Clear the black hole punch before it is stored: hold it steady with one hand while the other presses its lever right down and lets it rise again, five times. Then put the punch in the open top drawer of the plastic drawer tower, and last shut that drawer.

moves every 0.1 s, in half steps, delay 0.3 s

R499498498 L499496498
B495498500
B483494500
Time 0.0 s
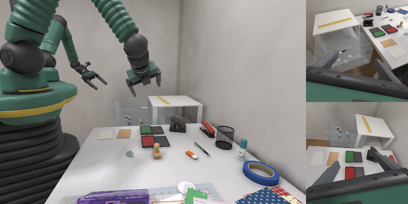C513 R493524428508561579591463519110e436423372 L399536547578561486467522408110e349430511

B469488500
B459484501
B455483501
B458485500
B469488500
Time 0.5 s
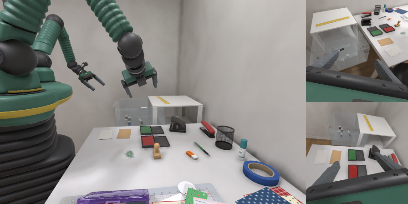C513 R486524422508562578591464519110e431423366 L393536541578561486466521408110e344430505

B484494500
B497500497
B503503488
B504503478
B504503467
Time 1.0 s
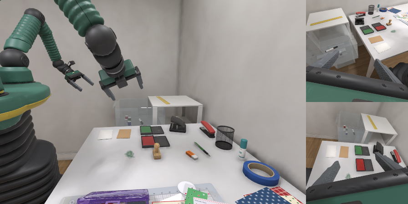C513 R474523406508561579591463519110e418423351 L381535525578561487467523408110e331430490

B505504457
B506504448
B507505440
B508506434
B509507429
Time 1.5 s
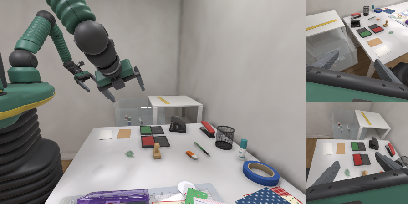C513 R476524395518561577593463508110e415423347 L398535524576561477456522413110e342430493

B510508425
B510508422
B509507422
B509507423
B509507425
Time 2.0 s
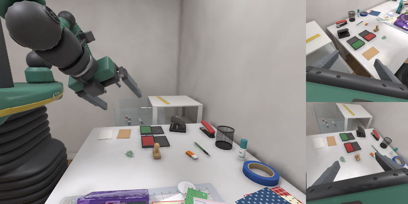C513 R476524365537561570592463483110e404423335 L435535510567561458434522428110e371430495

B509507429
B508506435
B507506441
B506505449
B505504458
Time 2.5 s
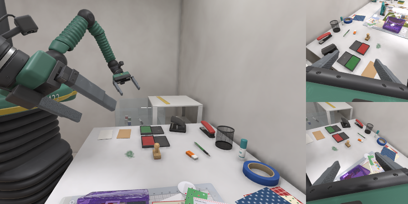C513 R466524334556561556583463458110e388423326 L468535485552561441417522449110e403430489

R496496499 B504503468
B503502478
B502501489
hold
hold
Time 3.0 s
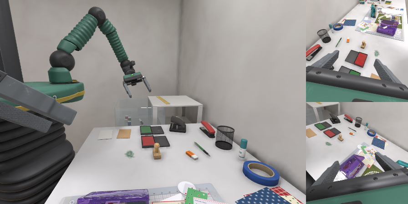C513 R456524318564561546575463445110e377423323 L483536467542561433409522464110e421430480

hold
L498502502507508497500
L498508502513518496500
L499514504520530493500
L499518508526536491500
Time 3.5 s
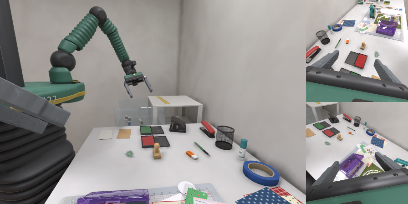C513 R456524317565561546574463444110e376423322 L484536465541561432409522465110e423430479

L502522511530542489500
L504524513531544487500
L511526518531546485500
L516526521531546485500
L522526524532544484500
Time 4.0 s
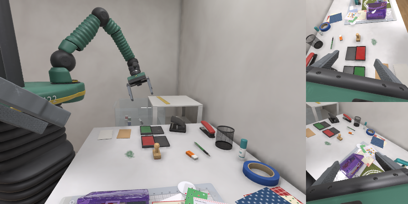C513 R456524317565561546574463444110e376423322 L484541468526573437406533500110e427432478

L526526525530544481500
L530526526530544481500
L536524527530544481500
L542524526530544481500
L546524525530544481500
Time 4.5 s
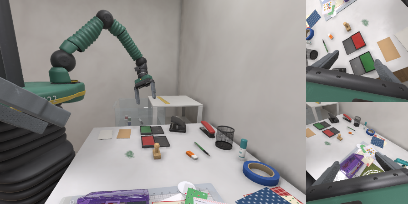C513 R456524317565561546574463444110e376423322 L490549474514586451422540548110e433435476

L552524524528544479500
L556522525529544477500
L561522524529542477500
L565520522529542477500
L572520519529544477500
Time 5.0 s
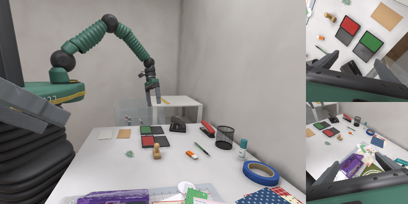C513 R456524317565561546574464444110e376423322 L503556481513594469456534583110e440441474

L574518516529542477500
L575518514527542475500
L572520509527540475500
L562528505522530480500
L551538501515520486500
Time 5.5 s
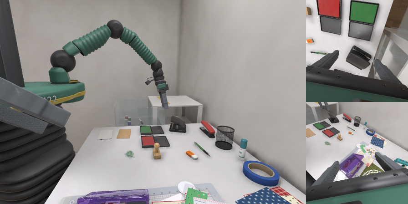C513 R456524317565561546574464444110e376423322 L522562486524596486498515599110e447448473

L535542500
L519536497
L506520499
hold
hold
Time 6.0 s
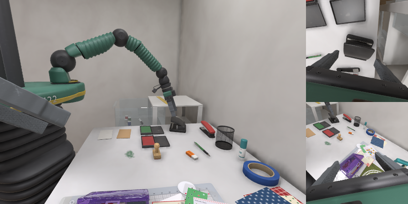C513 R456524317565561546574464444110e376423322 L536572487533594493520500598110e453459473

hold
hold
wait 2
L496492497
hold
hold
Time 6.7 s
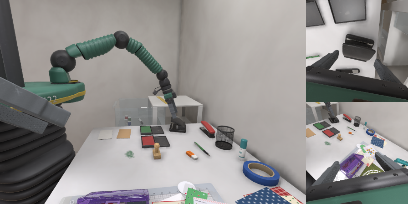C513 R456524317565561546574464444110e376423322 L537574487534594493519500598110e454461473

hold
L507512497
L517526497500502500500
L519534497
L517534497
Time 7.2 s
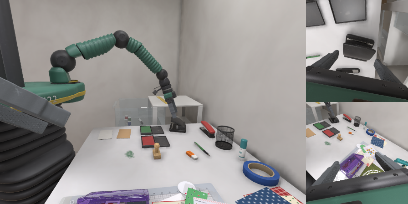C513 R456524317565561546574464444110e376423322 L536573487534594493519500598110e454461473

L513532496
L511530496
L509528498
L509524498
L504512499
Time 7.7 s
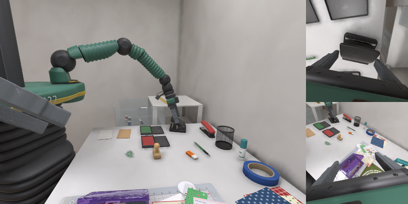C513 R456524317565561546574464444110e376423322 L541582486533594493520500598110e458471473

L500502498
hold
L496496499500500500480
hold
hold
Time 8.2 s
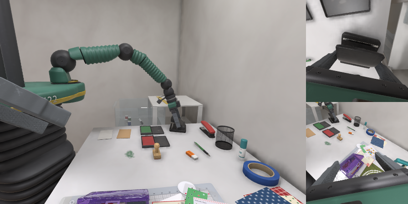C513 R456524317565561546574464444110e376423322 L543588486533594493520500598110e460477473

L498496500
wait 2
L493474493500496498500
L486448485500494500500
L480422476500492500500
R492500499500500500488 L471410468500490500500
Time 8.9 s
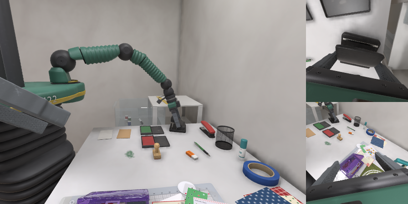C513 R456524317565561546574463444110e376423322 L543588486533594493520500598107e460477473

R489512506501496506500 L465412459500488500500
R485528517500494512472 L459424450500484500500
R478546530498490520500 L449444438500476500500
R473560538497488526464 L439458425500468500500
R470570541496486530500 L432474418500464500500
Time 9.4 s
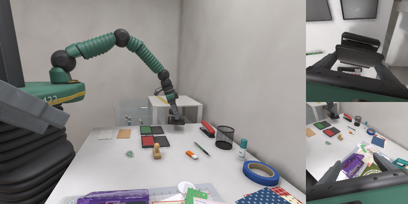C513 R455525318563562546576465445098e376423322 L538571479534594496512500599107e455457467

R466574540495484529460 L428484415500464502500
R464574540493484529471 L427492413500464502500
R467568535491484527500 L432494418500466500500
R478542520493490517500 L455496447500480500500e480488441
L481496480e495496495
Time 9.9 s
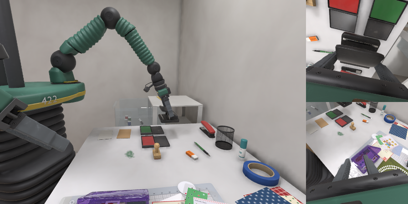C513 R449541328542576551587482455034e384426321 L522563461534594506484500599107e448440446

R495498503498500502500 L496494499e502498523
Le503498527
Le503498529
Le503500529
R498496500 Le503500529
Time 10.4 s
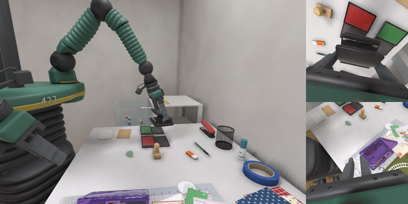C513 R445551332528582550592492462019e390429322 L513563449532594511469500595107e443437435

Le502502531
Le504502533
Le503504537
Le503504539
R491514506497496504481 L481494482500492500500e499498508
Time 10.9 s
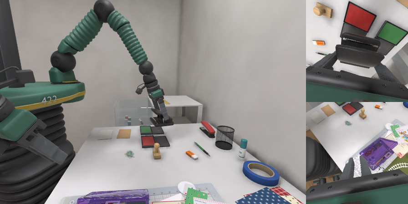C513 R445551332528583549592492462019e390429322 L513563450532594511469500595107e444436442

R480538519492490513500 L453494446498478500500e487488451
R476550522491486517500 L431494420500468500500e476484408
R481542515491488515500 L425494411502464500500e471486403
R486524508494494509500 L425494411500464500500e469490413
L424496415500466500500e469494425
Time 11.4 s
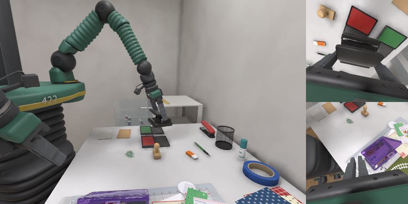C513 R443555335523585548594495465002e393430323 L509563445531594512462501593107e442435444

R495498503498500500500 L422496416500466500500e469498435
L424494417500464500500e470502442
L426496415500464500500e473506446
L426500415498464500500e477510451
L430506420498466500500e483516452
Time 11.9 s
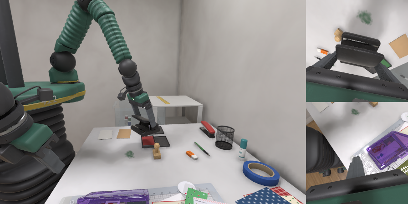C513 R441561337514588545595500470000e397433324 L490563422526594522435500576107e434432422

L438516429500468500500
L446530441500474500500
L456544451498482500500
L465556461498488500500e512546456
L471564468498490500500e521554461
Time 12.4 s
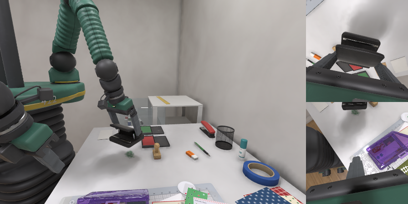C513 R441561337514588545595500470000e397433325 L472565401518594530414500551107e428435408

L478562478498492500500e526552470
L483548485498494500500e522544480
L489534492500496500500
L494526497
L498518500500500500510
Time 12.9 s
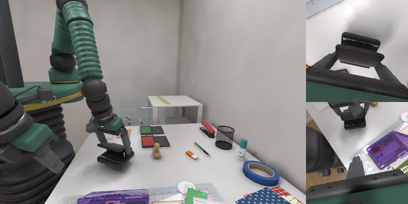C513 R441561337514588545595500470000e397433325 L463581391514594531408500540107e431447397

hold
hold
hold
hold
hold
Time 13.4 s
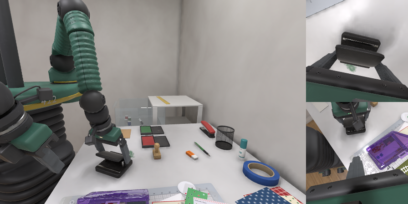C513 R441561337514588545595500470000e397433325 L462588389513594532408500538110e433453393

hold
hold
R498496502 L499498504
R497494504 L499498506
hold
R497496504 L499498504
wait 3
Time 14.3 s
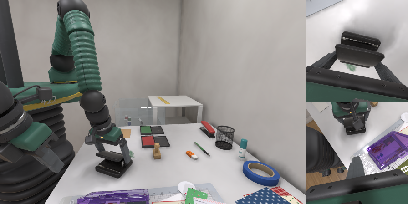C513 R441561337514588545595500470000e397432325 L462588390513594532408500538110e433453393

L499500504493500503500
R501498506 L500502508485500505500
R506500521 L504504513478500510500
R515506541 L504504513473500511500
R525510564 L506506513469500513500
R532514581 L505506515469500513500
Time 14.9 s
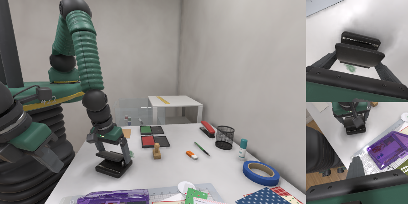C513 R440561337514588545595500470000e397432325 L462589390512595527408500538110e434452396

R534516590 L505506515469498515500
R536516590 L503504515467498514500
R536516590 L503504515467500514500
R536516590 L503504515467500512500
R532518581 L504502513469500513500
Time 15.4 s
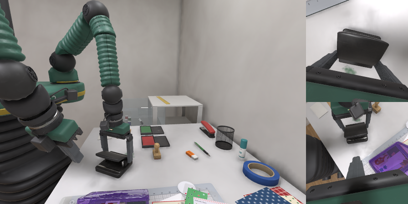C513 R447565353514588545595500470000e403435330 L464591393501600502408500538110e447449414

R524520566 L502502511473500511500
R519520552 L502500509478500508500
R515522539 L501498504484500507476
R512520533 L498498502491500504500
R510518524
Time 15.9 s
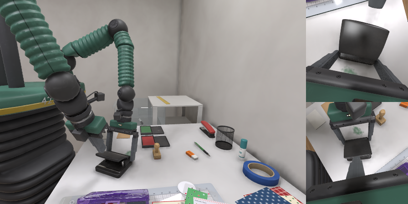C513 R456570375514588545596500470000e411440338 L465592397490596475408500538110e458456446

R504510513
hold
hold
hold
hold
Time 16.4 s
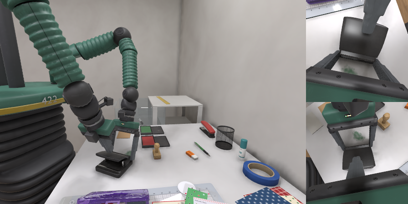C513 R460576383514588545595500470000e416446341 L466592397487594468408500538103e459461456

hold
R497498495
L498498498
hold
hold
R496510497
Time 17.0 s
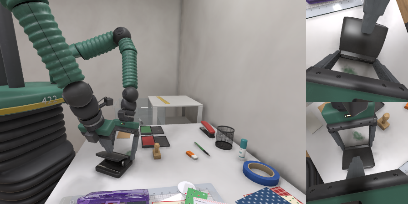C513 R460576383514588545595500470000e416446341 L466592398487594468407500538103e459461456

R495524493
R495530493
R495530493
R497530495
R498530498
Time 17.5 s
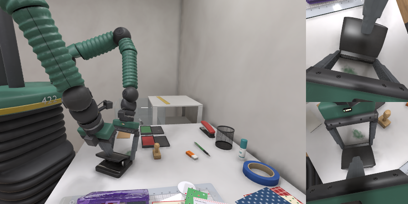C513 R459579382514588545595500470000e417448339 L466592398487594468408500538103e459461456

R498528498
R498526498
R498524500
R500524500
hold
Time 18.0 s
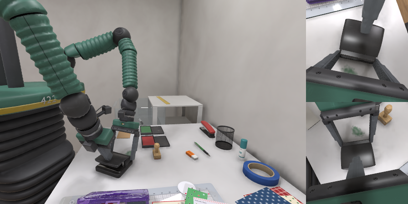C513 R459583381514588545596499470000e419452336 L466592398487594468408500538103e460461456

hold
R500506502
R501490504
R501478506
R501474506
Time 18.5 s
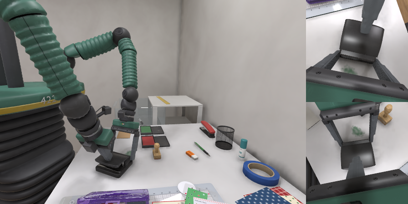C513 R459583381514588545596500470000e419452335 L466592398487594468408500538103e460461456

R500478502
R498484500
R496500497
R497518495
R497528493
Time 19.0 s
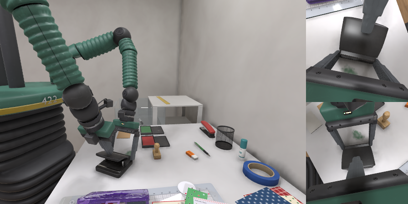C513 R460577383514588545595500470000e417447340 L466592398487594468407500538103e459461456

R495528493
R495530495500500500500
R497528495
R496526497
R498526500
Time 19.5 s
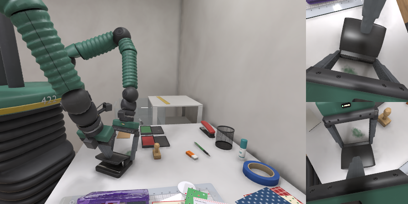C513 R459581381514588545596500470000e418450337 L466592397487594468408500538103e459461456

R498524500
hold
R499506504
R501490506
R500478508
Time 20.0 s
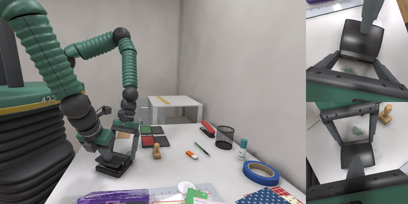C513 R459583381514588545596499471000e419452335 L466592398487594468408500538103e460461456

R501474506
R500478502
R498484500
R496500499
R494518497
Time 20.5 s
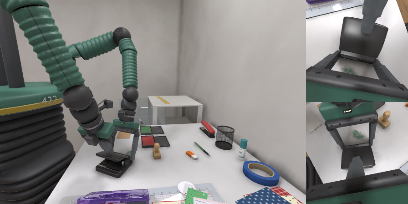C513 R460577382514588545595500470000e417448339 L466592398487594468408500538103e459461456

R495528493
R495530493
R497530493
R497528495
R498526498
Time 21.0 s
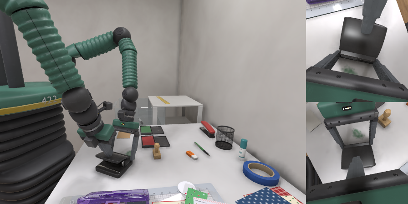C513 R459580382514588545596500471000e418449338 L466592397487594468408500538103e459461456

R498526498
hold
hold
R500506502
R501490504
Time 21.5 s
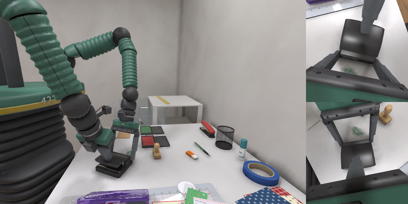C513 R459583381514588545596500471000e419452336 L466592397487594468408500538103e460461456

R501478506
R501474506
R500478502
R498484500
R496500497
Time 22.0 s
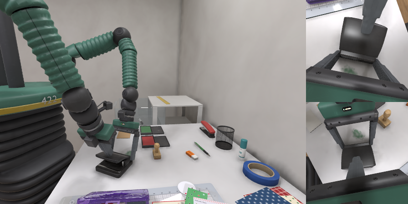C513 R459578383514588545596500471000e418449338 L466592398487594468408500538103e459461456

R497518495
R497528493
R495530493
R495530495
R496528497
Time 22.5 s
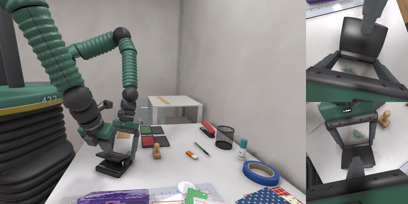C513 R459579382514588545596500471000e417448339 L466592397487594468408500538103e459461456

R498526498
R498526500
R498524500
hold
R499506504
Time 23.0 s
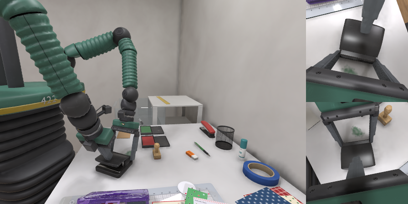C513 R459582381514588545596500471000e419451336 L466592397487594468408500538103e460461456

R501490506
R500478508
R501474506
R500478502
R498484500
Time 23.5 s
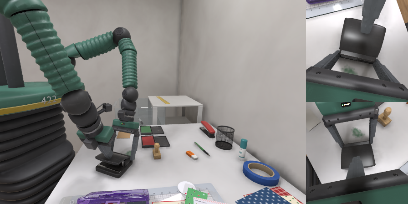C513 R459580382514588545596500471000e418450337 L466592398487594468408500538103e459461456

R496500499
R494518497
R495528493
R496530491
R497530493
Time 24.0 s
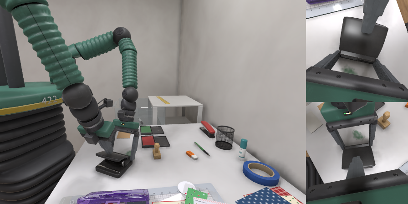C513 R459578382514588545596500470000e416447340 L466592397487594468407500538103e459461456

R499528496
R498526498
R498526498
hold
R500522500
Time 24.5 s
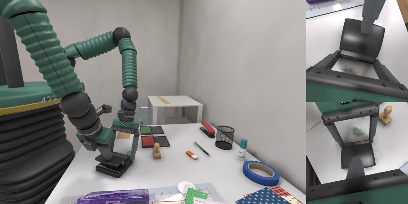C513 R459582381514588545596500471000e419451336 L466592397487594468408500538103e460461456

hold
hold
R502500502
R501480504
R501464504
R499454496
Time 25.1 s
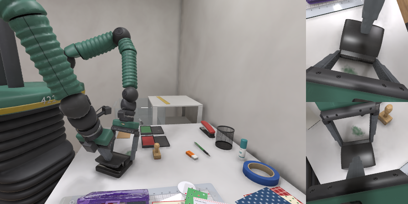C513 R459583381514588545596500471000e419452335 L466592398487594468408500538103e460461456

R489440473
R480428456500500500515 L496494499
R471432438 L496476509500496500500
R465442424500498500540 L498454522500492500500
R461454415500498500529 L497430536500488500500e463452554
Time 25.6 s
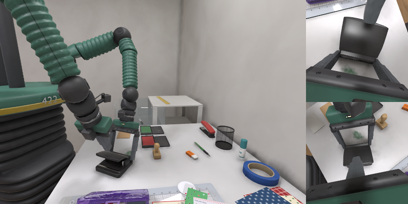C513 R458570379514588545595500470000e413443340 L466592397487594468408500538103e459461456

R460462409500500500540 L495414548498486500500e449442568
R460468409500500500530 L495410562498484500500e436440571
R460470409500500502540 L495418568500482502500e432448569
R462472411500500502527 L497434569500478502500
R464474418500500500523 L498448567498472502500
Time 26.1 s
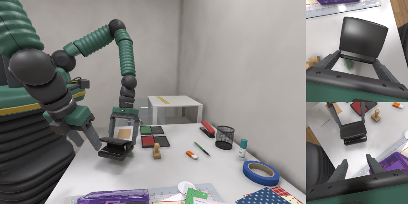C513 R450558358515588545596499470065e400431335 L466577406491594467404501529103e452450464

R473480436 L498462565498466500500
R482486456 L498470565500464500500
R488492475 L497476569500464502500
L499480573500464502500
L498484577500462500500
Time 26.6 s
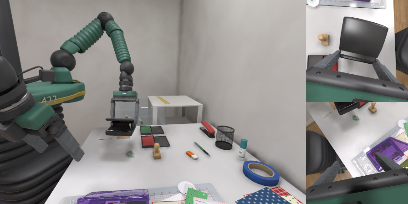C513 R442551338515588545595499470109e392427330 L465563424499594466400500504103e433437479

L497484579500462500500
L497486579500464500500e448494529
L497486579500464500500e450498527
L497488581500464500500e452496519
L497488583500464500500e454496516
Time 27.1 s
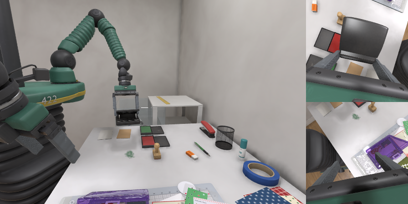C513 R441551336514588545596500470109e392427329 L465559444510594467405500470103e419431485

L496488585500464498500e459498515
L496488587500462498500e461498513
L496490587500462500500e466500510
L496490585500464500500e472502509
L497490583500464498500e474502507
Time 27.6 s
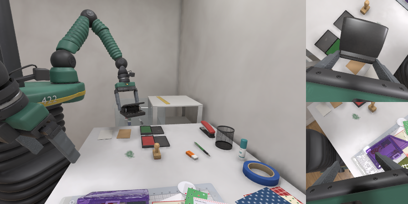C513 R441551336514588545596500470109e392427329 L465557466520594473420500441103e406430490

L496490585500464498500e478502508
L496492589500464498500
L496492589500462500500
L496492589500462500500
L495492591500464498500
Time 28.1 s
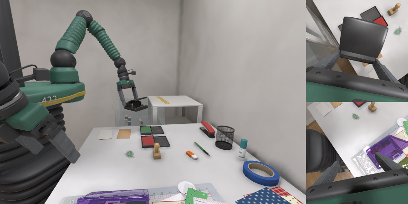C513 R441551336514588545596500470109e392427329 L465556490528594481444500417103e398430493

L493492592500464498500
L493492592500464498500
L495492593500462498500e497516516
L495494593502462498500e501516516
L494498588502464498500
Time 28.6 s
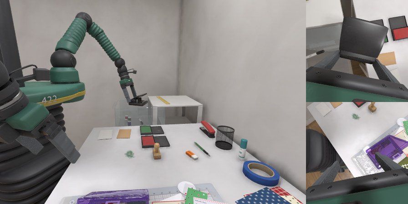C513 R441551336514588545596500470109e392427329 L464555514532594491475499403103e396432495

L495502580502466498500
L496520564500474498500
L495536546500482498500
L497542526
L498536510
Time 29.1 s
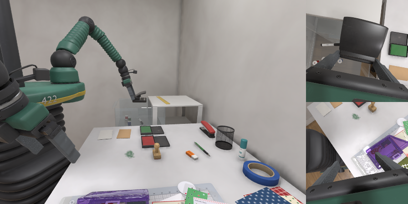C513 R441551336514588545596500470109e392427329 L463557537533594502508500400103e398436499

L498518500502500498500
L497502495
hold
hold
hold
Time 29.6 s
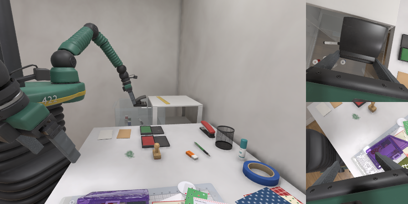C513 R441551337514588545596500470109e392427329 L463567543533594504513500401103e401443505

hold
hold
L499492496
hold
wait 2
L496518497
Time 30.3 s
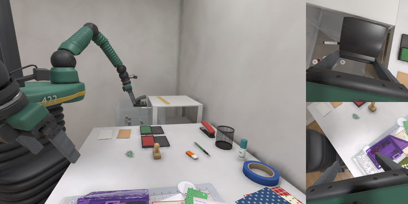C513 R441551336514588545596500470109e392427329 L463566542533594504513500401103e401443505

L496544497
L498570498
R498498500 L498586500501500496500
L496594499
L496594499
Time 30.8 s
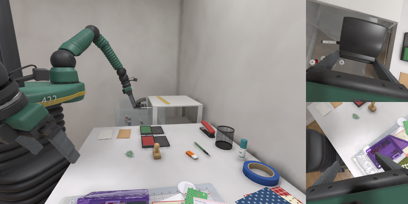C513 R441551336514588545596500470109e392427329 L463573542533594504513500401103e402446507

L496592497
L496590497
L496578497
L496562497
L496540499
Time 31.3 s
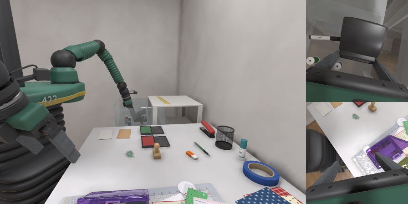C513 R441551336514588545596500470109e392427329 L463600542534594504513499401103e406465516

L496526499
L498520498
L498518498
L498508498
hold
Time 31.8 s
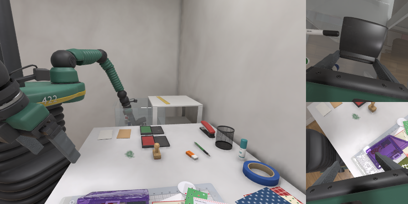C513 R441551336514588545596500470109e392427329 L463614542534594504513500401103e408480520

hold
hold
L498500500500500500510
hold
hold
hold
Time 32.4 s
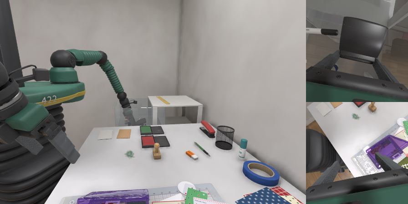C513 R441551336514588545596500470109e392427329 L463616542534594505513500401103e408482520

L494484499
L486464497
L480444496
L476432498
L471420501e467434490
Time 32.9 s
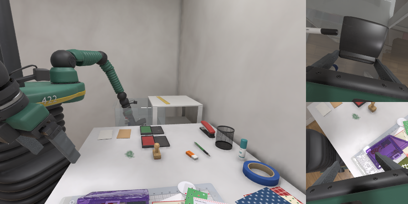C513 R441551336514588545596500470109e392427329 L462616542534594505514500401110e408482520

L469410504e460426484
L468400508e459422478
L466394510e454422473
L463394511e451426468
L459394513e448430464
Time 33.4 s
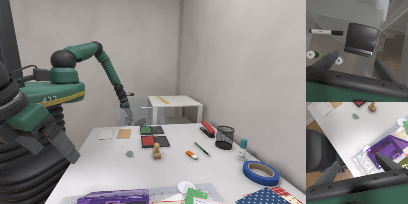C513 R441551336514588545596500470109e392427329 L456598542534594505514501401110e401465518

L446404514e440442464
L428422517498500498500
L411446520499500496500
L398468522499500494500e425488478
L392486523500502492500e452492483
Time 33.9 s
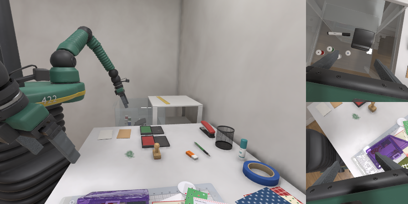C513 R441551336514588545596500470109e392427329 L446572545534594505514501401110e388446509

L392496523500500492500e478492488
L404510523501500492500e488504500
L423532520501500494500e487524516
L450554515e495540529
L480568510e507550538
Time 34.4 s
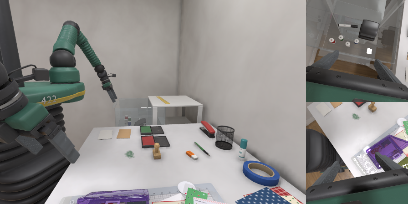C513 R441551336514588545596500470109e392427329 L420564551539592505514500401110e372441503

L507564505e520546536
L526544505e529532528
L536520505502500500500e537516517
L542506504e541506512
L548498505
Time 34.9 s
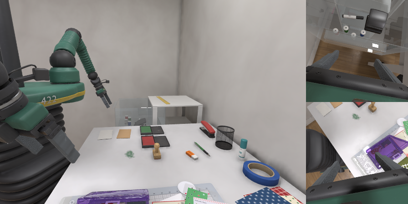C513 R441551337514588545596500470109e392427329 L410578555542591505514499401110e372451510

L558496507
L572496509
L584494510
L590494511
L590494511
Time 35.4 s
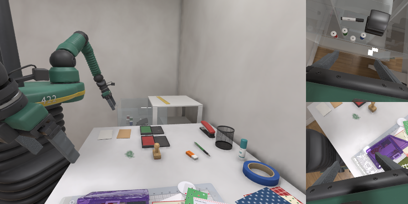C513 R440551336514588545596499470109e392427329 L422582557542591506513500401110e382453513

L588494510
L586494510
L588494510
L588494510
L588494510
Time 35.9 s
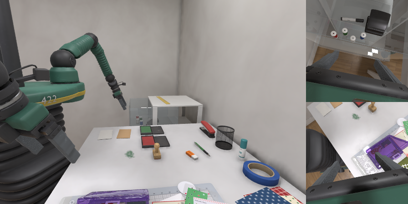C513 R441551336514588545596500470109e392427329 L444582560541591505513500401110e398456514

L586494510
L579494511
L570494509
L554494506
L538494505
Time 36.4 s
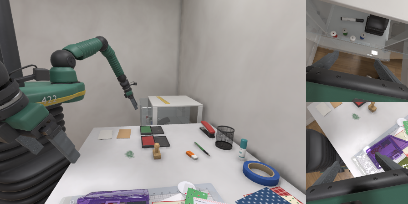C513 R441551336514588545595500470109e392427329 L467582563541591505513500401110e415461512

L528494503
L526494503
L526494503
L526494503
L518494501
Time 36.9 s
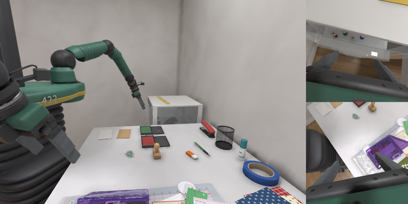C513 R441551336514588545596500470109e392427329 L480582565541591505513500401110e424467510

hold
hold
hold
hold
L486494497
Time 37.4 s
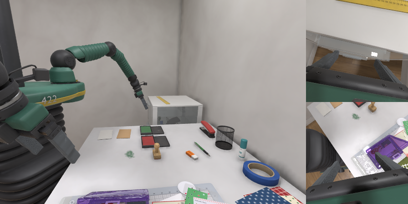C513 R441551336514588545596500470109e392427329 L485582565541591505513500401110e427469509

L467492494
L437488490
L419478489
L417462489
L421450487e442446497
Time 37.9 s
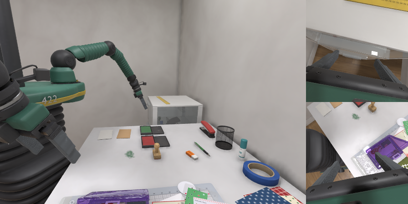C513 R441551336514588545596500470109e392427329 L483581565542591506514500401110e425467510

L427446488e447448492
L433450490
L449462492
L465474493
L482486497
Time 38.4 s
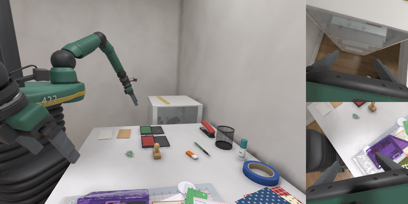C513 R441551336514588545596500470109e392427329 L463572562542590506514501401110e410453509

hold
hold
hold
L496496499
hold
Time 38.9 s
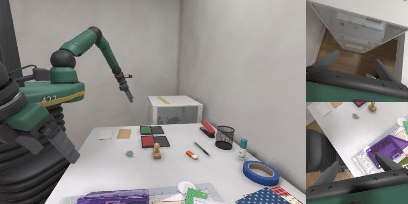C513 R441551336514588545596500470109e392427329 L456566561542591506514500401110e406448507

hold
hold
L496496499
hold
hold
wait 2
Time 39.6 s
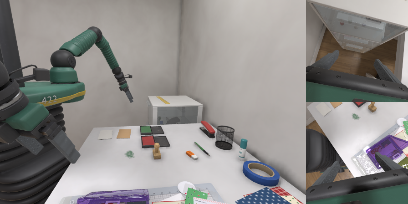C513 R441551336514588545596500470109e392427329 L455567561542591506514500401110e406448507

hold
hold
hold
hold
hold
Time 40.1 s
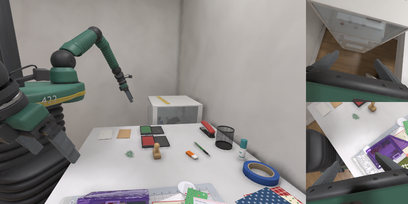C513 R441551336514588545596500470109e392427329 L455567561542591506514500401110e406448507

hold
hold
hold
hold
hold
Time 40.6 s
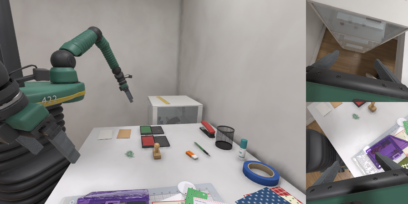C513 R441551336514588545596500470109e392427329 L455567561542591506514500401110e406448507

done
